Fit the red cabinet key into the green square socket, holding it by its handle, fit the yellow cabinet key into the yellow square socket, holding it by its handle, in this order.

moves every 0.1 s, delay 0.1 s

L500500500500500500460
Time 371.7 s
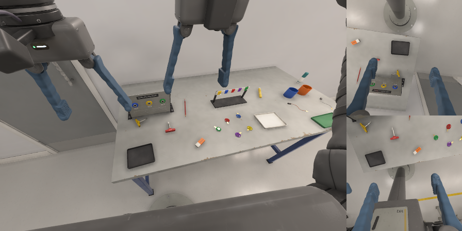C549 R514543310500600500598500519124e593506315 L456552298500600500402500481124e378517287

L502504502499497499460
L504511506498493497460
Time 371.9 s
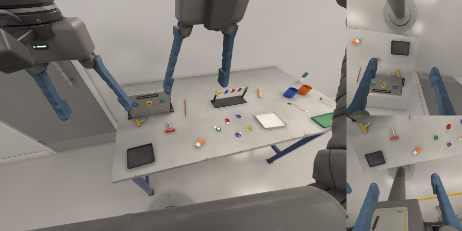C549 R514543310500600500598500519124e593506315 L456553298500600500402500480120e378517287

L508520512496488494460
L511527517495484492460
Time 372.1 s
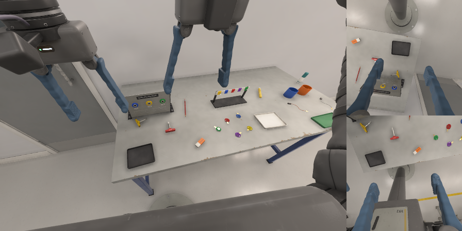C549 R514543310500600500598500519124e593506315 L457555300503600498403502475084e378520289

L513532519494481490460
L514534520494479490460
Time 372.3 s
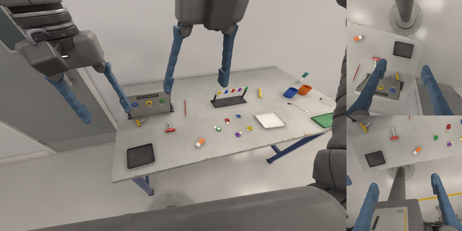C549 R514543310500600500598500519124e593506315 L459560303508600495407506465084e377526291

L514535521493478489460
L514535521493478489500
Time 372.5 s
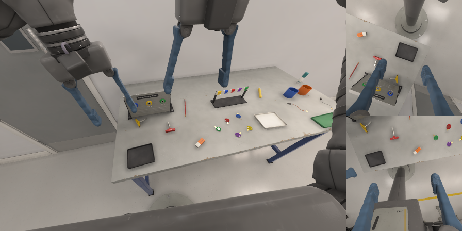C549 R514543310500600500598500519124e593506315 L461566306515599493412510453073e376533293

L514535522494479489467
L514535522494479489500
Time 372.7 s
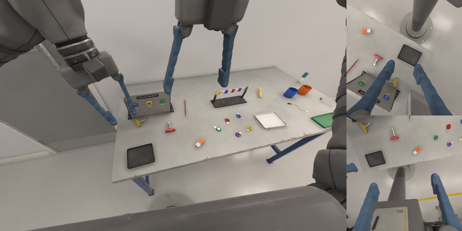C549 R514543310500600500598500519124e593506315 L464572310522597491420513442044e375540293

L514535522494479490500
L514535521494478489500
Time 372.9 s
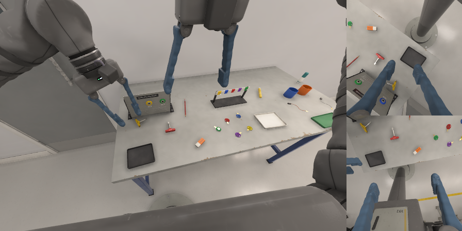C549 R514543310500600500598500519124e593506315 L466578314529595490428515432040e375547294

L514535521494478489500
L514535522494478489500
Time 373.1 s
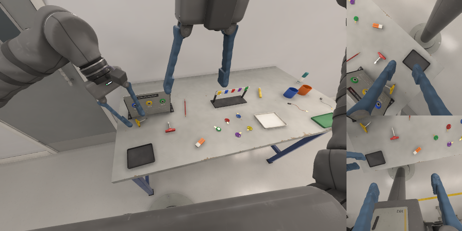C549 R514543310500600500598500519124e593506315 L469584317536593491438516423040e374554293

L514535522493479490500e498544494
L514534522494479490500
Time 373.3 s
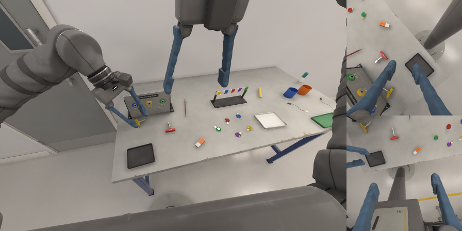C549 R514543310500600500598500519124e593506315 L471589321542590492449516415040e373560292

L514535522494478489500
L514535522494478489500
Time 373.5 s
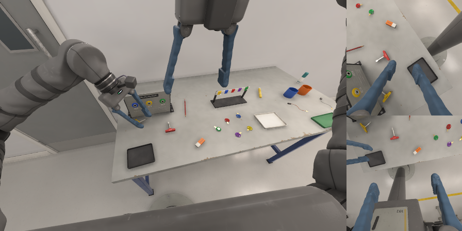C549 R514543310500600500598500519124e593506315 L473595324548587494461515409040e373568291

L514535523494478489500
L513534523494478490500
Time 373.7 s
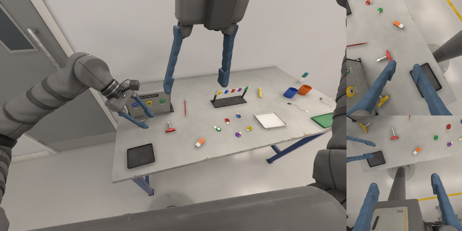C549 R514543310500600500598500519124e593506315 L476601328554584497473514405040e373574289

L514534523494478490500
L513535522494478489500
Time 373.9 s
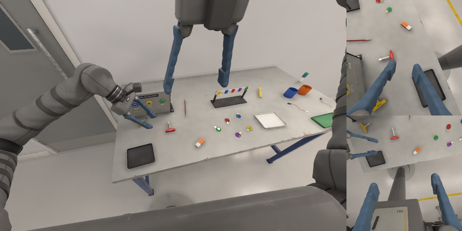C549 R514543310500600500598500519124e593506315 L478607332559581501486511402040e374580287

L514535522494479489500
L513534522494479489500
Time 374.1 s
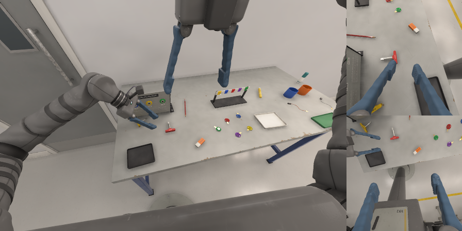C549 R514543310500600500598500519124e593506315 L480612336563577505499508400040e375586284

L512531521494481490500
L510526517495483492500
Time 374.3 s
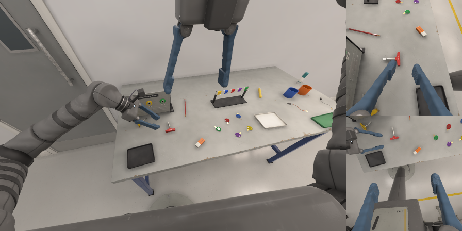C549 R514543310500600500598500519124e593506315 L482618339567574510511504401040e376592282

L506518512497488495500
L504510506
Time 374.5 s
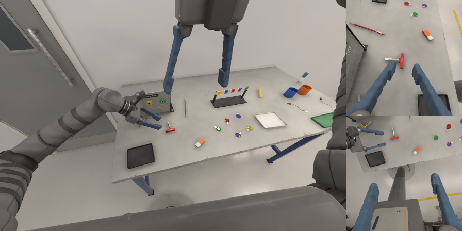C549 R514543310500600500598500519124e593506315 L484621342569571513519500402040e377595281

hold
hold
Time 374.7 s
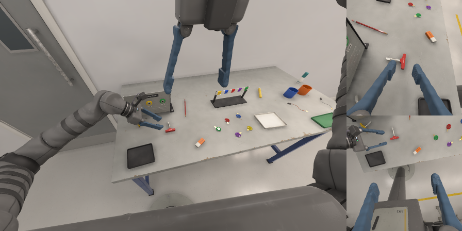C549 R514543310500600500598500519124e593506315 L484622342569571515521500402040e377596280

hold
L501501500
L505508501
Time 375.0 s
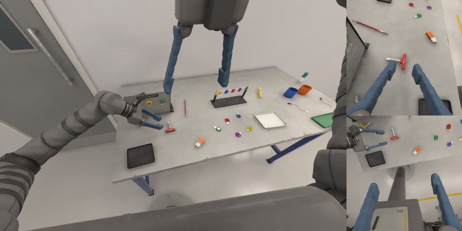C549 R514543310500600500598500519124e593506315 L484622342569571515521500402040e377596280

L510517501
L517528502
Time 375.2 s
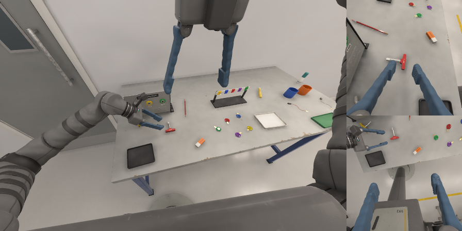C549 R514543310500600500598500519124e593506315 L486625343569571515521500402040e378598281

L521536503500499500500
L522539503
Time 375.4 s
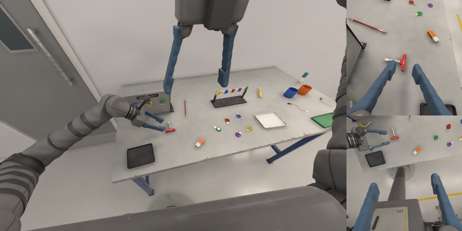C549 R514543310500600500598500519124e593506315 L489630343569571515521500402040e381600281

L519538503
L513533502
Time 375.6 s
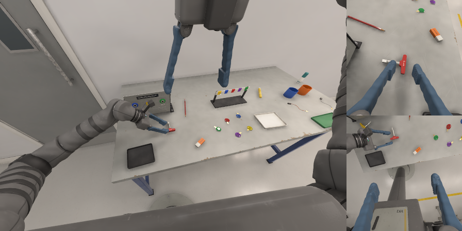C549 R514543310500600500598500519124e593506315 L492637343569571515521500402040e384604281

L507528501
L504520500
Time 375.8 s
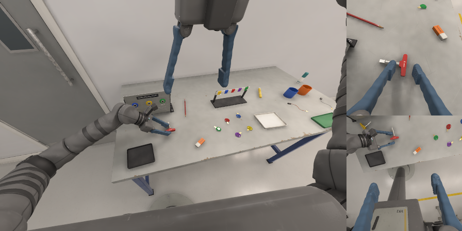C549 R514543310500600500598500519124e593506315 L494641344569571515521500402040e385606281

L501513501
L501514501
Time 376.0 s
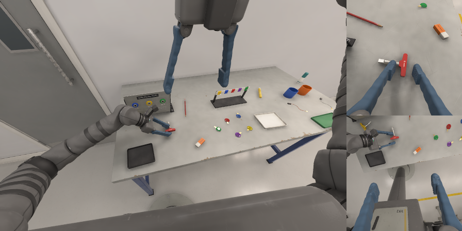C549 R514543310500600500598500519124e593506315 L494641344569570515521500402040e386606281

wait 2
L501506501
L500499500
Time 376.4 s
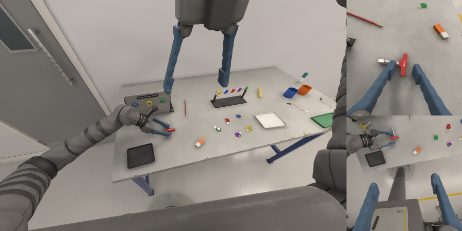C549 R514543310500600500598500519124e593506315 L494641344569570515521500402040e386606281

L497498500
L495498500500500500500e498501497
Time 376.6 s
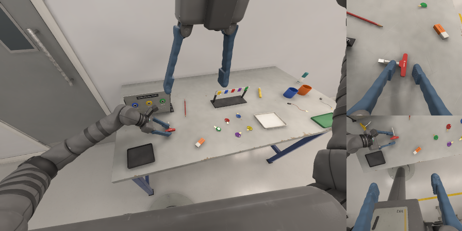C549 R514543310500600500598500519124e593506315 L494641344569571515522500402040e385606281

L495500500
L497501500
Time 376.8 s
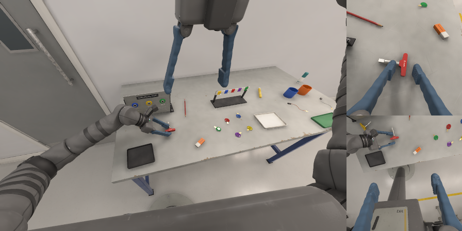C549 R514543310500600500598500519124e593506315 L493641344569571515522500402040e385606280

L499502500
hold
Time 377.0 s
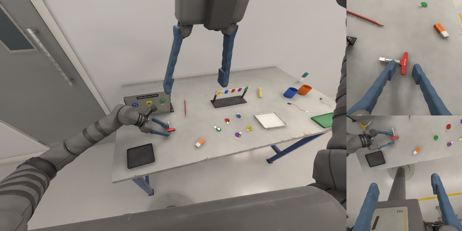C549 R514543310500600500598500519124e593506315 L493641344569571515521500402040e385606280

hold
L499501500500500500490
L499501500500500500490
L499501500500500500490
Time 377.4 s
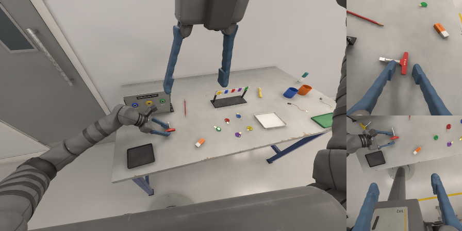C549 R514543310500600500598500519124e593506315 L493641344569571515521500402039e385606280

L500501500500500500465
L500501500
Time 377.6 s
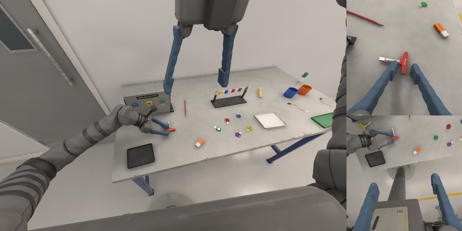C549 R514543310500600500598500519124e593506315 L492641344569570515522500402030e385606279

hold
hold
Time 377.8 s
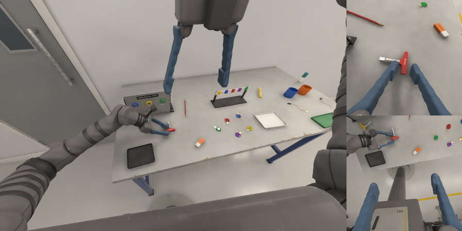C549 R514543310500600500598500519124e593506315 L492642344569571515522500402012e385606279

hold
L500496500
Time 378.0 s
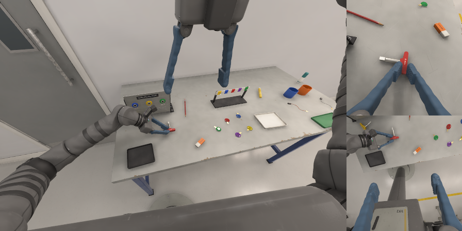C549 R514543310500600500598500519124e593506315 L492642344569570515522500402010e385607279

L500489500501500498500
L500482502502500494500
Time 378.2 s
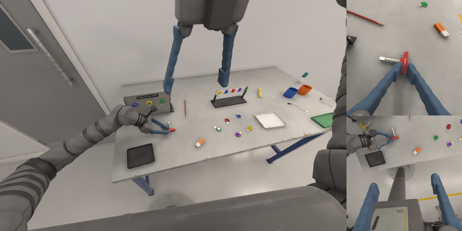C549 R514543310500600500598500519124e593506315 L492641344569570515521500402010e385606279

L499476504503500489500
L498475507503500484500
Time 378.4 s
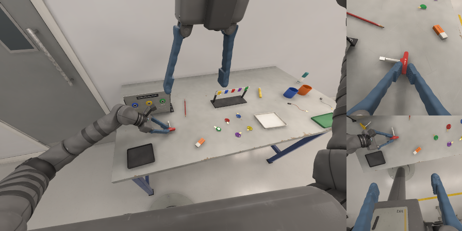C549 R514543310500600500598500519124e593506315 L492638344572568516522500402010e384606278

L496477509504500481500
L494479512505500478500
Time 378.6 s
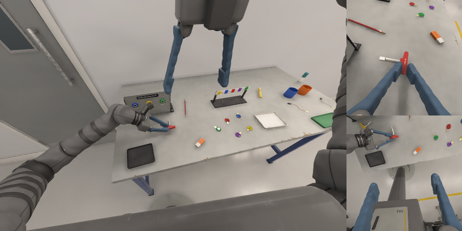C549 R514543310500600500598500519124e593506315 L492634345577561517521500402010e383608275

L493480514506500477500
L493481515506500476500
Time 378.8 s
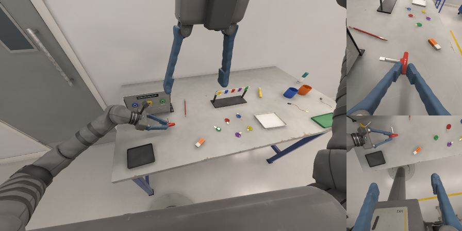C549 R514543310500600500598500519124e593506315 L491630347584551518521500402010e383611271

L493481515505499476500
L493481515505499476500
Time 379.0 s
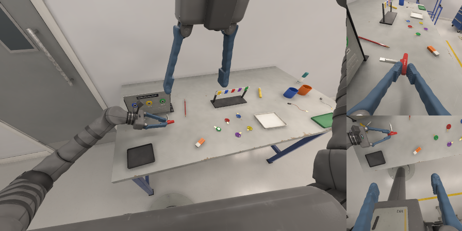C549 R514543310500600500598500519124e593506315 L490627349590538519521500402010e384614268

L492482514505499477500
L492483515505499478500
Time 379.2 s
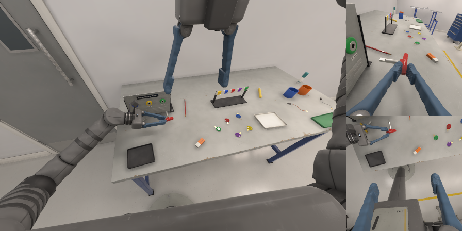C549 R514543310500600500598500519124e593506315 L489624352595525521521500402010e387618266

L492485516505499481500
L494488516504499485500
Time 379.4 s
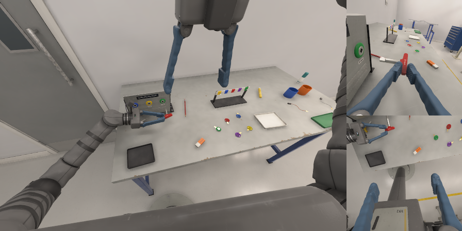C549 R514543310500600500598500519124e593506315 L488621354597513521522500402010e390621265

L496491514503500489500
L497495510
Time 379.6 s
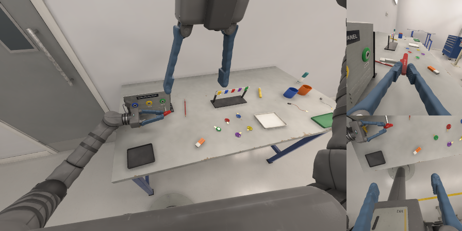C549 R514543310500600500598500519124e593506315 L487619357597504522522500402010e393623265

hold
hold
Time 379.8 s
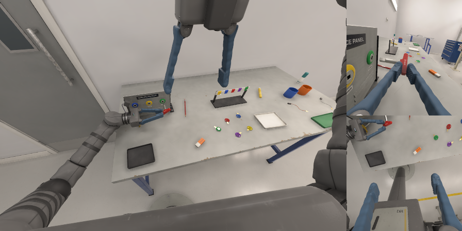C549 R514543310500600500598500519124e593506315 L486619359598500522522500402010e394623266

hold
hold
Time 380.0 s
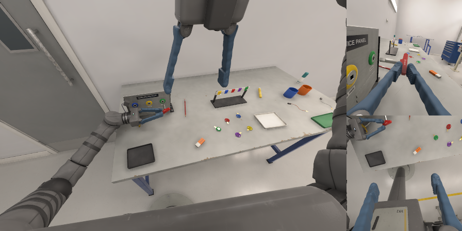C549 R514543310500600500598500519124e593506315 L486619359598500522522500402010e394623266

L501499500499500504500
L502499500498500509500
L502498500496500515500
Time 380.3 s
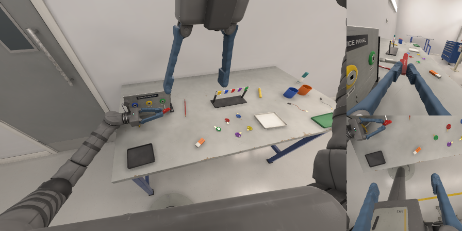C549 R514543310500600500598500519124e593506315 L486618359598502522522500402010e393622267

L502499499495500519500
L502498499495500522500
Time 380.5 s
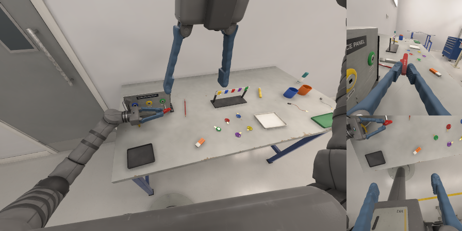C549 R514543310500600500598500519124e593506315 L487618359597511522522500402010e389618269

L502497499495500523500
L501497499495500523500
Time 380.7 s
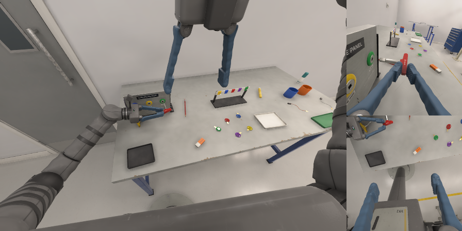C549 R514543310500600500598500519124e593506315 L487618358595524521522500402010e386612273

L501497499495500523500
L501497499495500523500e493466528
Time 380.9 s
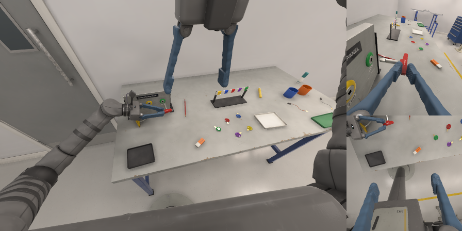C549 R514543310500600500598500519124e593506315 L487617358591537520522500402010e383606277

L501497499495500523500
L501497499495500523500
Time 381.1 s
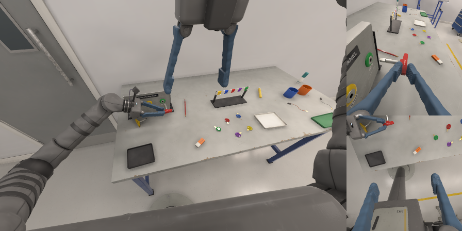C549 R514543310500600500598500519124e593506315 L488617358585549519522500402010e382601282

L500497499495500523500
L500497498495500523500
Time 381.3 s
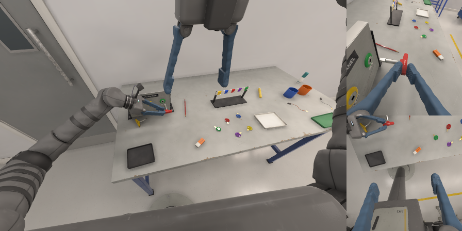C549 R514543310500600500598500519124e593506315 L488617358578560517522500402010e383595287

L500497498495500523500
L501496498495499523500
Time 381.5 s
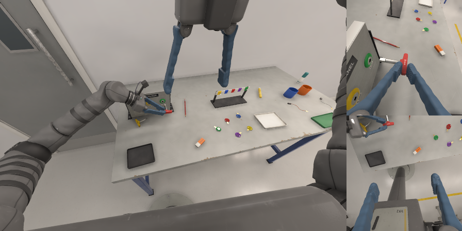C549 R514543310500600500598500519124e593506315 L488616358570570516522500402010e384589293

L500496499495499523500
L500496499495500523500
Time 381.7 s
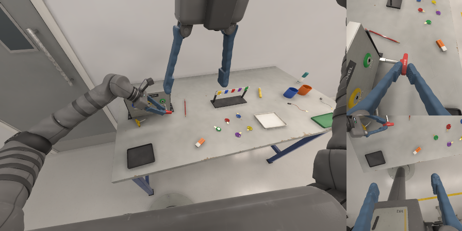C549 R514543310500600500598500519124e593506315 L488616357560579514522500402010e387582298

L500496499494500523500
L500495498494500523500
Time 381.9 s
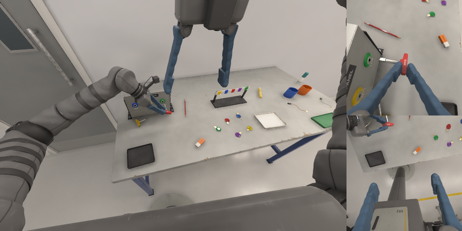C549 R514543310500600500598500519124e593506315 L488615357549586511522500402010e391576303

L500495499495500523500
L499495502496500520500
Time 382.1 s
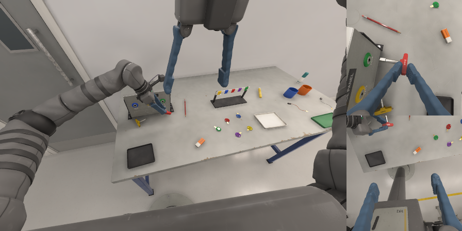C549 R514543310500600500598500519124e593506315 L488614357538592508522500402010e396568308

L498496505497500517500
L498497507497500512500
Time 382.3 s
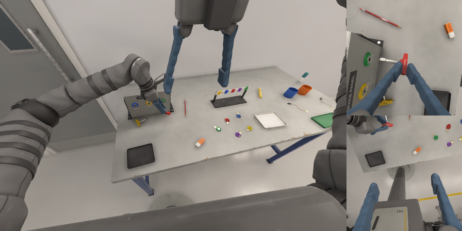C549 R514543310500600500598500519124e593506315 L488614357527596506522500402010e401563311

L498498507498500508500
hold
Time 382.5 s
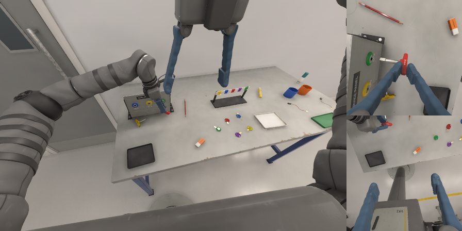C549 R514543310500600500598500519124e593506315 L488613358520598505522500402010e404560313

L499499502500500502500
hold
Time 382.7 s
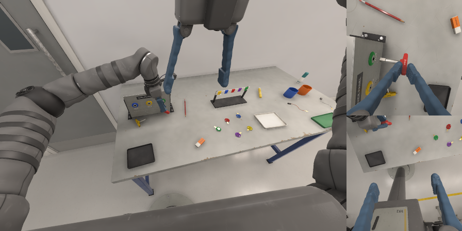C549 R514543310500600500598500519124e593506315 L487613359518598504522500402010e405559314

hold
L500499504
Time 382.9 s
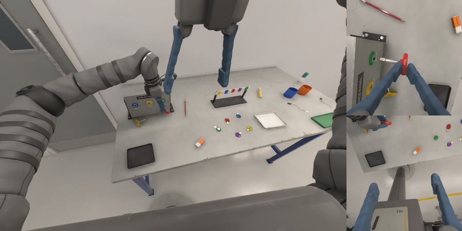C549 R514543310500600500598500519124e593506315 L487613359517598504522500402010e405559314

L499499507
L498499509
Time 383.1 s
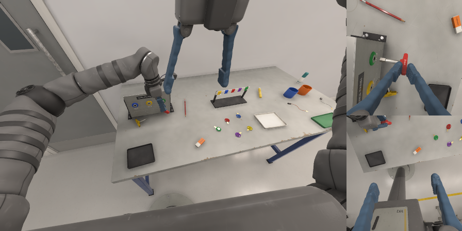C549 R514543310500600500598500519124e593506315 L487613360517598504522500402010e405558314

L498499508
L498499507
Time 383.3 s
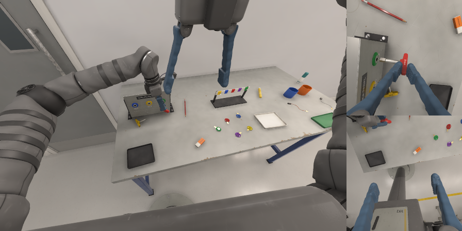C549 R514543310500600500598500519124e593506315 L487613362517598504522500402010e406558314

L499500506
L499500505
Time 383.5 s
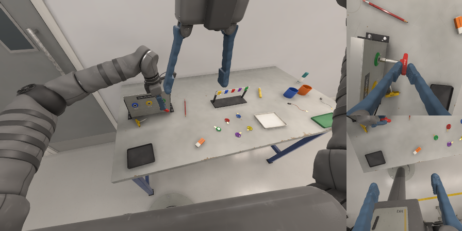C549 R514543310500600500598500519124e593506315 L487613363517598504522500402010e406558314

L499500504
hold
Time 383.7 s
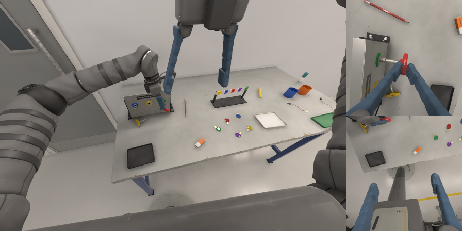C549 R514543310500600500598500519124e593506315 L487613363517598504522500402010e406558314

hold
hold
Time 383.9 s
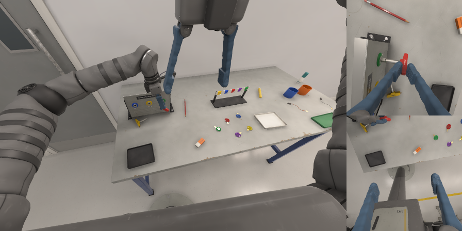C549 R514543310500600500598500519124e593506315 L486613364517598504522500402010e406558314

hold
L500500503
L499500506
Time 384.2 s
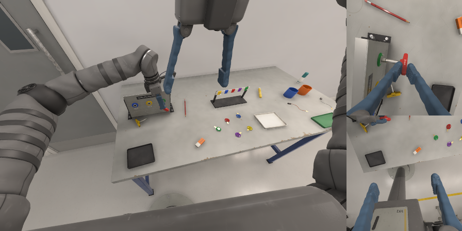C549 R514543310500600500598500519124e593506315 L486613364517598504522500402010e406558314

L499500508
L498500509
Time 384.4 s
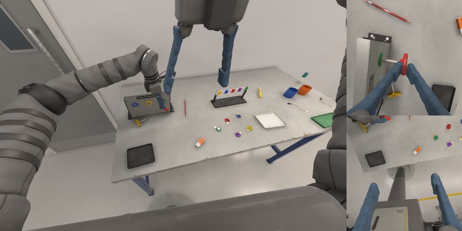C549 R514543310500600500598500519124e593506315 L486613365517598504522500402010e407557315

hold
hold
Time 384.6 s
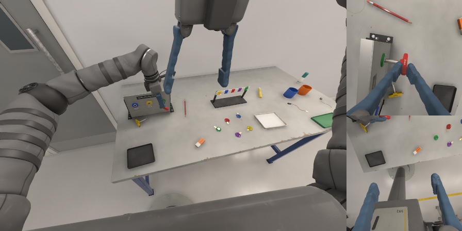C549 R514543310500600500598500519124e593506315 L486613366518598503522499402010e407557315

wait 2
L500500502
L501500501
L501500500
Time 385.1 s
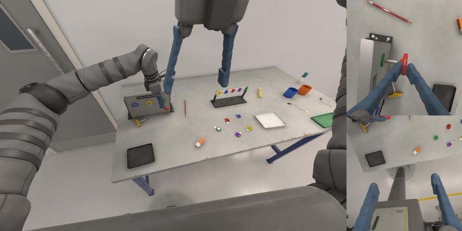C549 R514543310500600500598500519124e593506315 L486613366517598503522500402010e407557315

hold
hold
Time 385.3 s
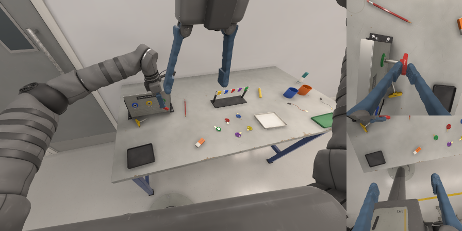C549 R514543310500600500598500519124e593506315 L486613366517598504522500402010e407557315

hold
L500500501500500500540
L499500501500500500540
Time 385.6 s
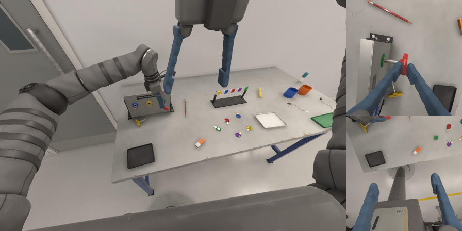C549 R514543310500600500598500519124e593506315 L486613366517598504522500402010e407557315

L499500501500500500540
L499500501501500500540
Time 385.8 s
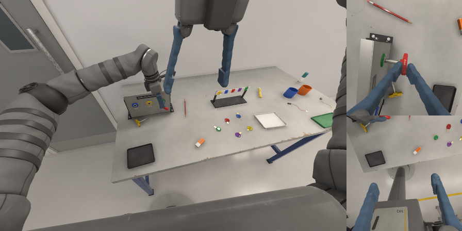C549 R514543310500600500598500519124e593506315 L486613366517598504522500402024e407557315

L500500500500500500540
L500500500500500500518
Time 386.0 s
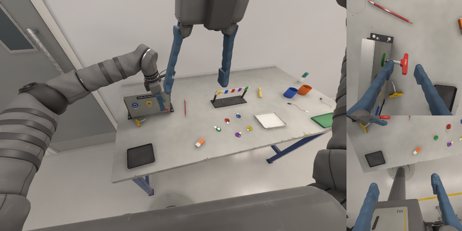C549 R514543310500600500598500519124e593506315 L486613366517598505522501403050e407557315

hold
hold
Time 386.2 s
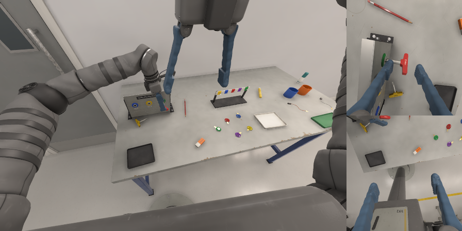C549 R514543310500600500598500519124e593506315 L486613366517598504522500403067e407557315

hold
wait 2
L497492496
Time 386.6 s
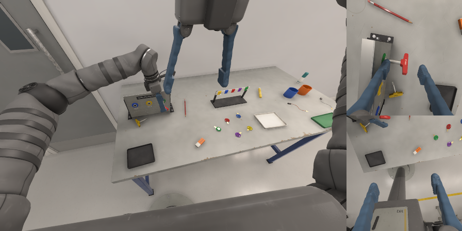C549 R514543310500600500598500519124e593506315 L486613366517598504522500403067e407557315

L494484492
L486477487501499499500
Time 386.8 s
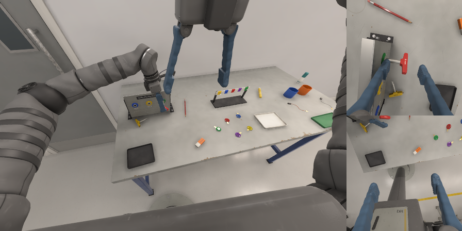C549 R514543310500600500598500519124e593506315 L485611365517598504522500403067e406556314

L479479483501498498500e472497488
L470490480502496495500
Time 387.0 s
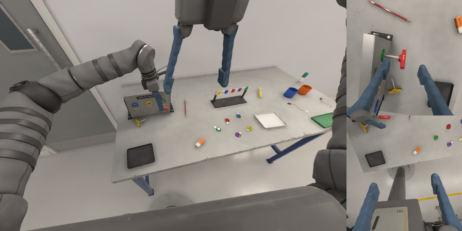C549 R514543310500600500598500519124e593506315 L482607363518598505523501403067e402555313

L463505480502494493500
L458520484504491489500
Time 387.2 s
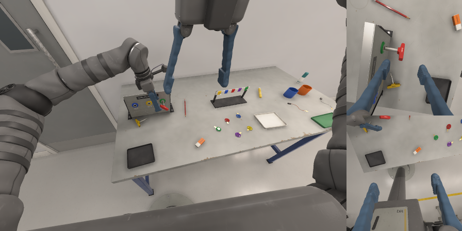C549 R514543310500600500598500519124e593506315 L477606359521597508526502403067e394557309

L455531489505488487500
L453538493506486485500
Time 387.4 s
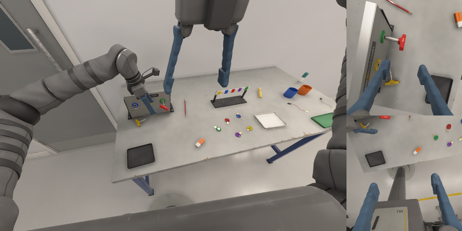C549 R514543310500600500598500519124e593506315 L469611357528595512532502405067e384564302

L453541495506485484500
L452542496507485484500
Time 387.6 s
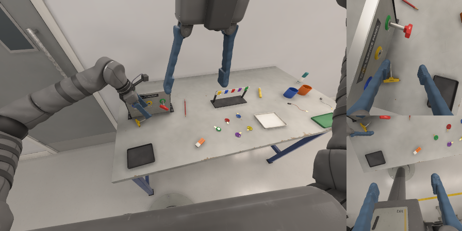C549 R514543310500600500598500519124e593506315 L462618356535592518540502408067e376571292

L453541496507485484500
L459535496506487486500
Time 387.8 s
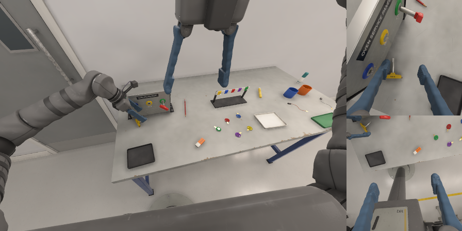C549 R514543310500600500598500519124e593506315 L454625356541588525548502412067e368578281

L468527497505490489500
L480516498503494493500
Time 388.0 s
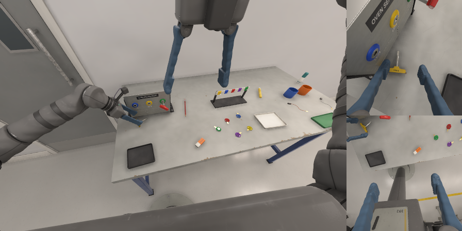C549 R514543310500600500598500519124e593506315 L448630355546584530554501416067e364582272

L490508499
hold
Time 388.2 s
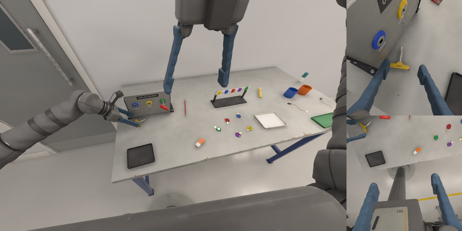C549 R514543310500600500598500519124e593506315 L445632355548582532556500417067e362583269

hold
hold
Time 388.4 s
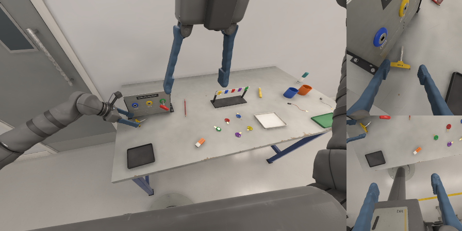C549 R514543310500600500598500519124e593506315 L445632355548582532556500417067e362583268

L500506503
L500513506
L501519509
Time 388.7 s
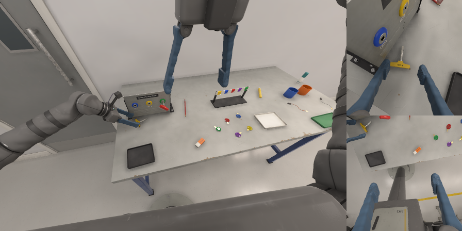C549 R514543310500600500598500519124e593506315 L445632355548582532556500417067e363583269

L502522509
L504520508
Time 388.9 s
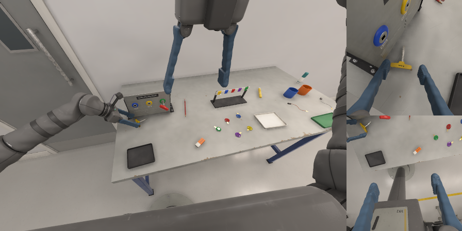C549 R514543310500600500598500519124e593506315 L445636357548582532556500417067e364585270

L506518507
L506513505
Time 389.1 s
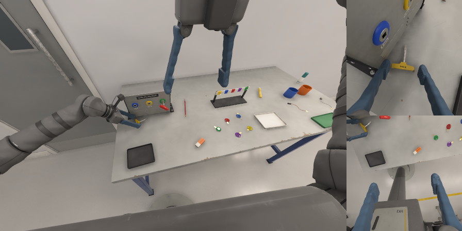C549 R514543310500600500598500519124e593506315 L446639358548582532556500417067e365587271

L505509503
L503505501
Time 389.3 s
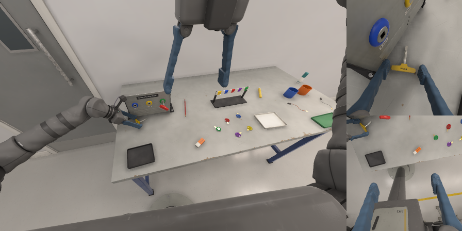C549 R514543310500600500598500519124e593506315 L447641359548582532556500417067e366588271

hold
hold
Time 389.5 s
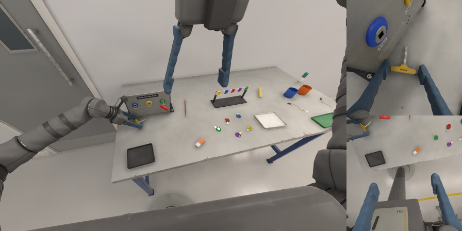C549 R514543310500600500598500519124e593506315 L447642359548582532556500417067e366588271

L501502500500501500490
L501502500500501500490
L501502500500501500490
L501502500500500500500
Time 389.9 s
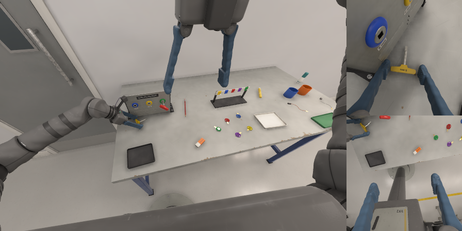C549 R514543310500600500598500519124e593506315 L447642359548582532556500417063e366588272

L500502501500500500482
hold
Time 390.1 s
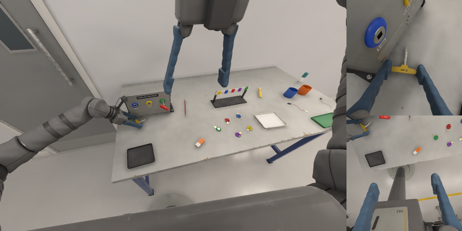C549 R514543310500600500598500519124e593506315 L447642359548582532556500417059e366588272

hold
hold
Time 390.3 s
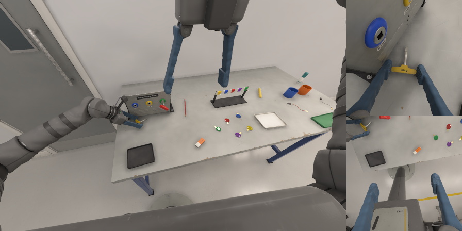C549 R514543310500600500598500519124e593506315 L448642359548582532556500417058e366588272

L501499498500499500500
L503492495500497500500
L505485492500494500500
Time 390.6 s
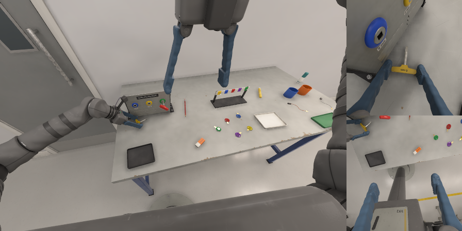C549 R514543310500600500598500519124e593506315 L448641359547582532556500417058e366588271

L508478491500490500500
L511478492500486500500
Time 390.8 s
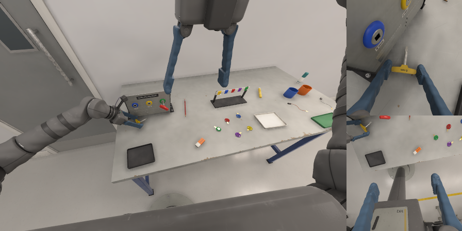C549 R514543310500600500598500519124e593506315 L449638357546582535560500420058e365587271

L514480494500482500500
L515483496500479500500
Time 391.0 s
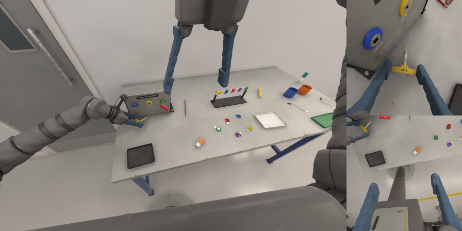C549 R514543310500600500598500519124e593506315 L451635356542582539568500426058e365587271

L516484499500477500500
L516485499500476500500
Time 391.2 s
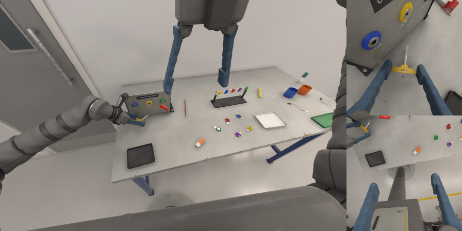C549 R514543310500600500598500519124e593506315 L454632355537582544576500436058e366587273

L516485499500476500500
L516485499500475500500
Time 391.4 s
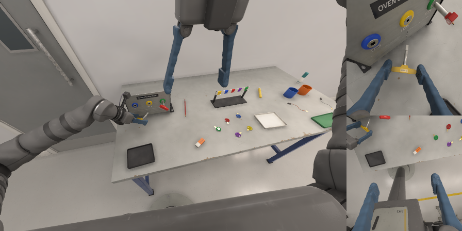C549 R514543310500600500598500519124e593506315 L456629355531582548585500447058e369588276

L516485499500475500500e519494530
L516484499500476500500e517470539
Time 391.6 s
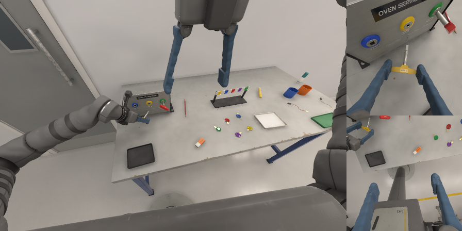C549 R514543310500600500598500519124e593506315 L459627355524582552591500459058e372588280

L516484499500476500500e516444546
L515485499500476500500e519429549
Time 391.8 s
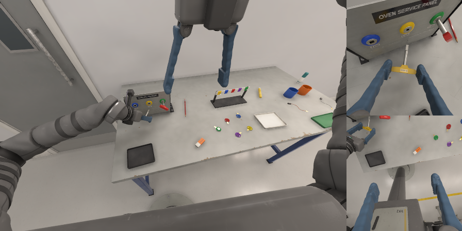C549 R514543310500600500598500519124e593506315 L462624355516582555596500472058e374581287

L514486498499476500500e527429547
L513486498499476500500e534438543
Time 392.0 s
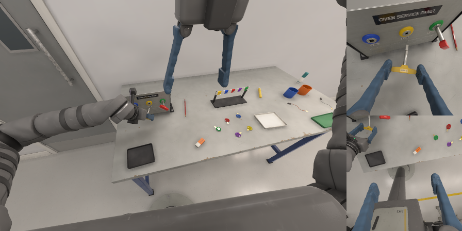C549 R514543310500600500598500519124e593506315 L464622355509582557599500486058e378569295

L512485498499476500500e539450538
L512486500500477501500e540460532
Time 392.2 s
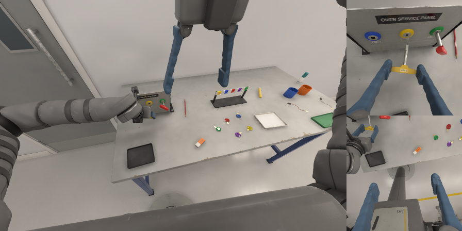C549 R514543310500600500598500519124e593506315 L466620354501582557600499499058e384560302

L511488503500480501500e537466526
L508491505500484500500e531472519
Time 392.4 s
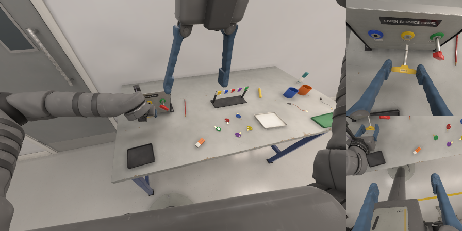C549 R514543310500600500598500519124e593506315 L468618355493582557599500512058e390554306

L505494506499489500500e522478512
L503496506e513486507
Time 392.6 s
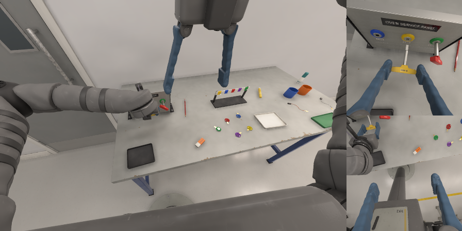C549 R514543310500600500598500519124e593506315 L469616356489582556598500519058e395550309

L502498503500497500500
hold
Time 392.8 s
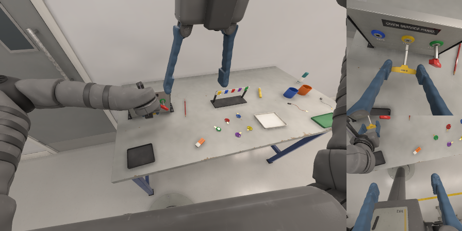C549 R514543310500600500598500519124e593506315 L470616356488582556598500522058e396548310

L500500500
hold
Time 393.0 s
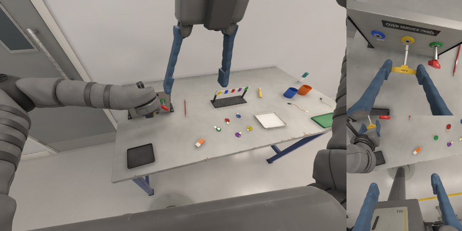C549 R514543310500600500598500519124e593506315 L470616356487582556598500522058e396548310

hold
L500500500496501499500e499495499
L499501500491501498500e498491498
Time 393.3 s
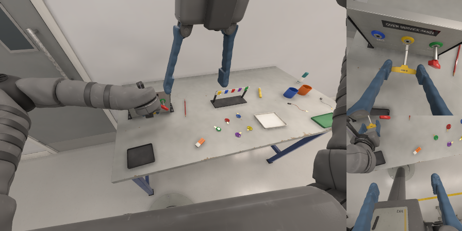C549 R514543310500600500598500519124e593506315 L470616356488582555598500522058e396548310

L499500501489501498500e497491498
L499500501489501498500
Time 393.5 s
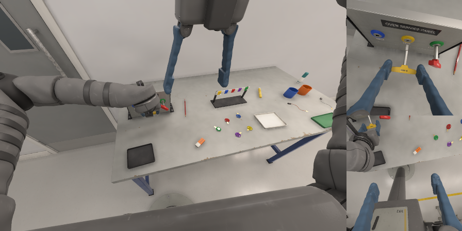C549 R514543310500600500598500519124e593506315 L470616357489586550598500521058e396546309

L500500501492501498500
hold
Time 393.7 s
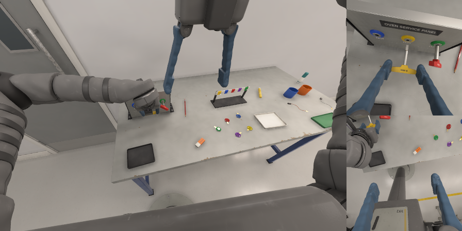C549 R514543310500600500598500519124e593506315 L470616357490589545598501521058e396546309

hold
L500500500500500500500
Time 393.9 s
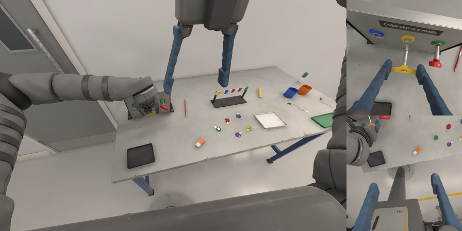C549 R514543310500600500598500519124e593506315 L470616357490589544598500521058e395546309

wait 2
L499499503
L498499505
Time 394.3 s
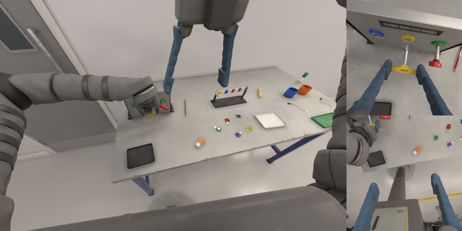C549 R514543310500600500598500519124e593506315 L470616357490589544598500521058e395546309

L498499507
L498500507
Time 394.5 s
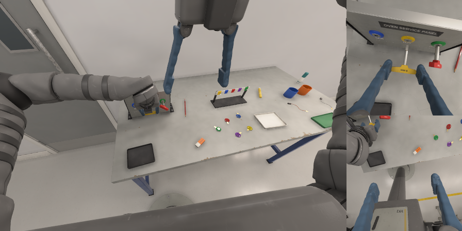C549 R514543310500600500598500519124e593506315 L469616358490589544598500521058e395546309

L499500507
L499500506
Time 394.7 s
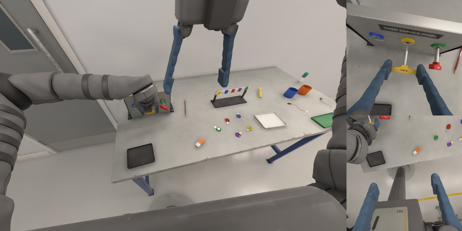C549 R514543310500600500598500519124e593506315 L469616359490589544598500521058e395546309

L499500505
L499500504
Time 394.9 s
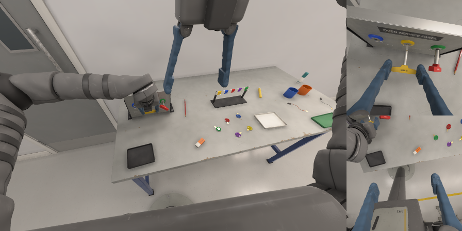C549 R514543310500600500598500519124e593506315 L469616360490589544598500521058e395546309

hold
hold
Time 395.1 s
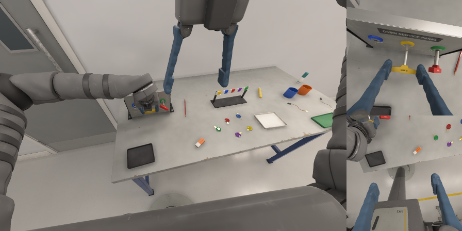C549 R514543310500600500598500519124e593506315 L469616360490589544598500521058e395546309

L500499501
hold
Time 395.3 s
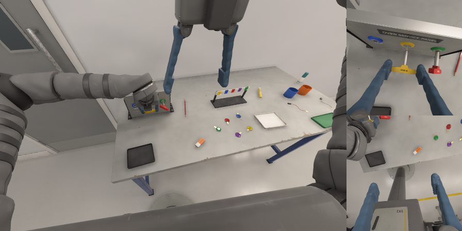C549 R514543310500600500598500519124e593506315 L469616361490589544598500521058e395546309

hold
L499500503
L499500506
L498500509
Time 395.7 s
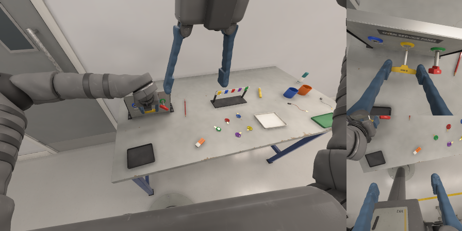C549 R514543310500600500598500519124e593506315 L468616361490589544598500521058e395546309

L498500509
hold
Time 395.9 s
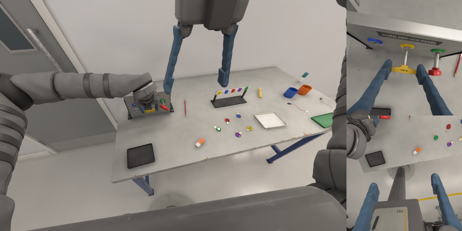C549 R514543310500600500598500519124e593506315 L468616363490589544598501521058e396547309

L499500504
hold
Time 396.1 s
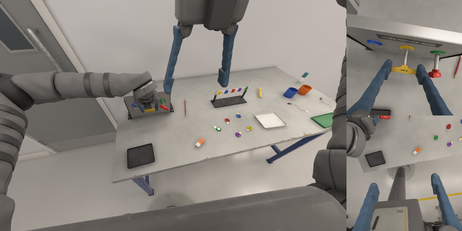C549 R514543310500600500598500519124e593506315 L468616363490589544598501521058e396547309

hold
L500500502
L500500500
L501500500
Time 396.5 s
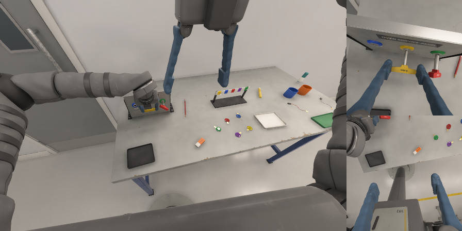C549 R514543310500600500598500519124e593506315 L468616363490589544598501521058e396547309

hold
hold
L500500500500500500512
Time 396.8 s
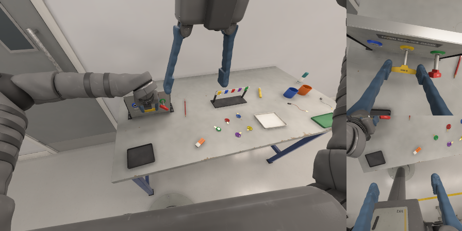C549 R514543310500600500598500519124e593506315 L468616363490589544598501521058e396547309

L500500501
hold
hold
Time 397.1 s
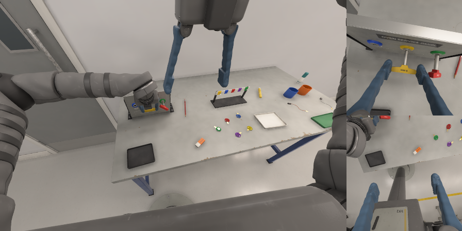C549 R514543310500600500598500519124e593506315 L468616363490589544598501521060e396547309

hold
hold
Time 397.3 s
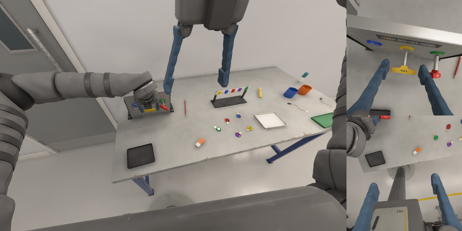C549 R514543310500600500598500519124e593506315 L468616363490589544598500521070e396547309

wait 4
L502493493
L503484485
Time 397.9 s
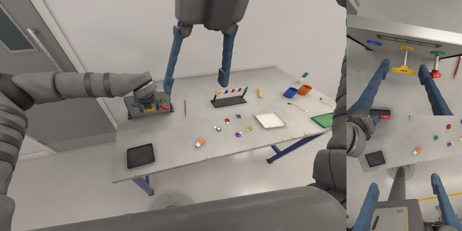C549 R514543310500600500598500519124e593506315 L468616363490589544598501521070e396546309

L506474476
L507467469
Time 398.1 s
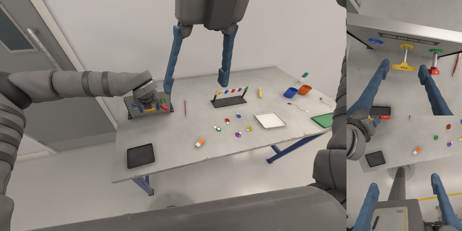C549 R514543310500600500598500519124e593506315 L469612359490589544598500521070e395544309

L508464465
L508463464
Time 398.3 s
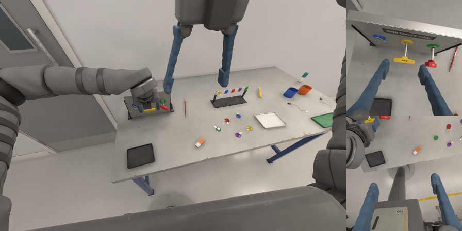C549 R514543310500600500598500519124e593506315 L470606354490589545598500521070e395540308

L507468469
L505475476
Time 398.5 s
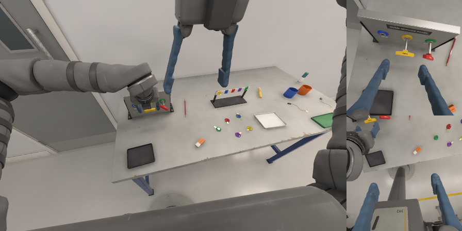C549 R514543310500600500598500519124e593506315 L471600348490589545598500521070e395535307

L503486485
hold
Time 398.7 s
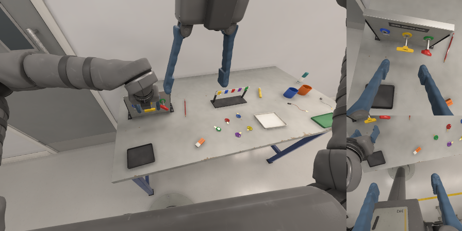C549 R514543310500600500598500519124e593506315 L472597345490589544598500521070e396533307

L501498498
hold
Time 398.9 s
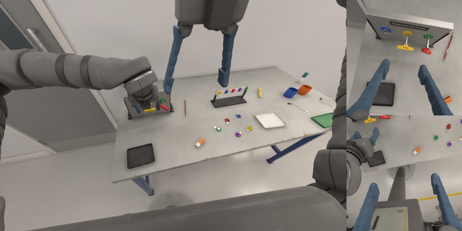C549 R514543310500600500598500519124e593506315 L472597344490589544598500521070e396533307

L500499500
hold
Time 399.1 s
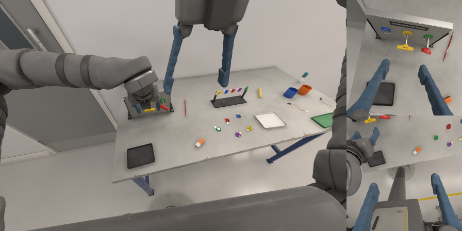C549 R514543310500600500598500519124e593506315 L472597344490589544598500521070e396533307

hold
hold
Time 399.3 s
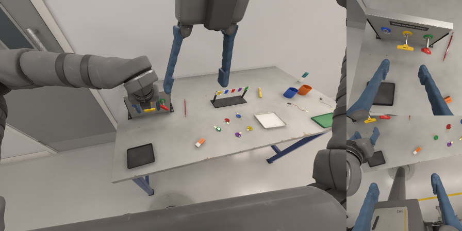C549 R514543310500600500598500519124e593506315 L472596344490589544598500521070e396532307

hold
hold
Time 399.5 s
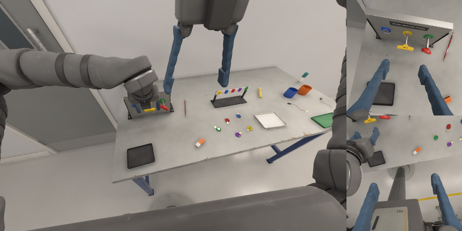C549 R514543310500600500598500519124e593506315 L472596344490589544598500521070e396532307

hold
hold
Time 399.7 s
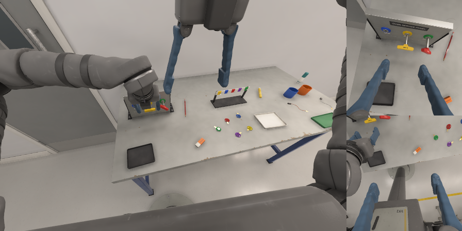C549 R514543310500600500598500519124e593506315 L472596344490589544598500521070e396532307

done
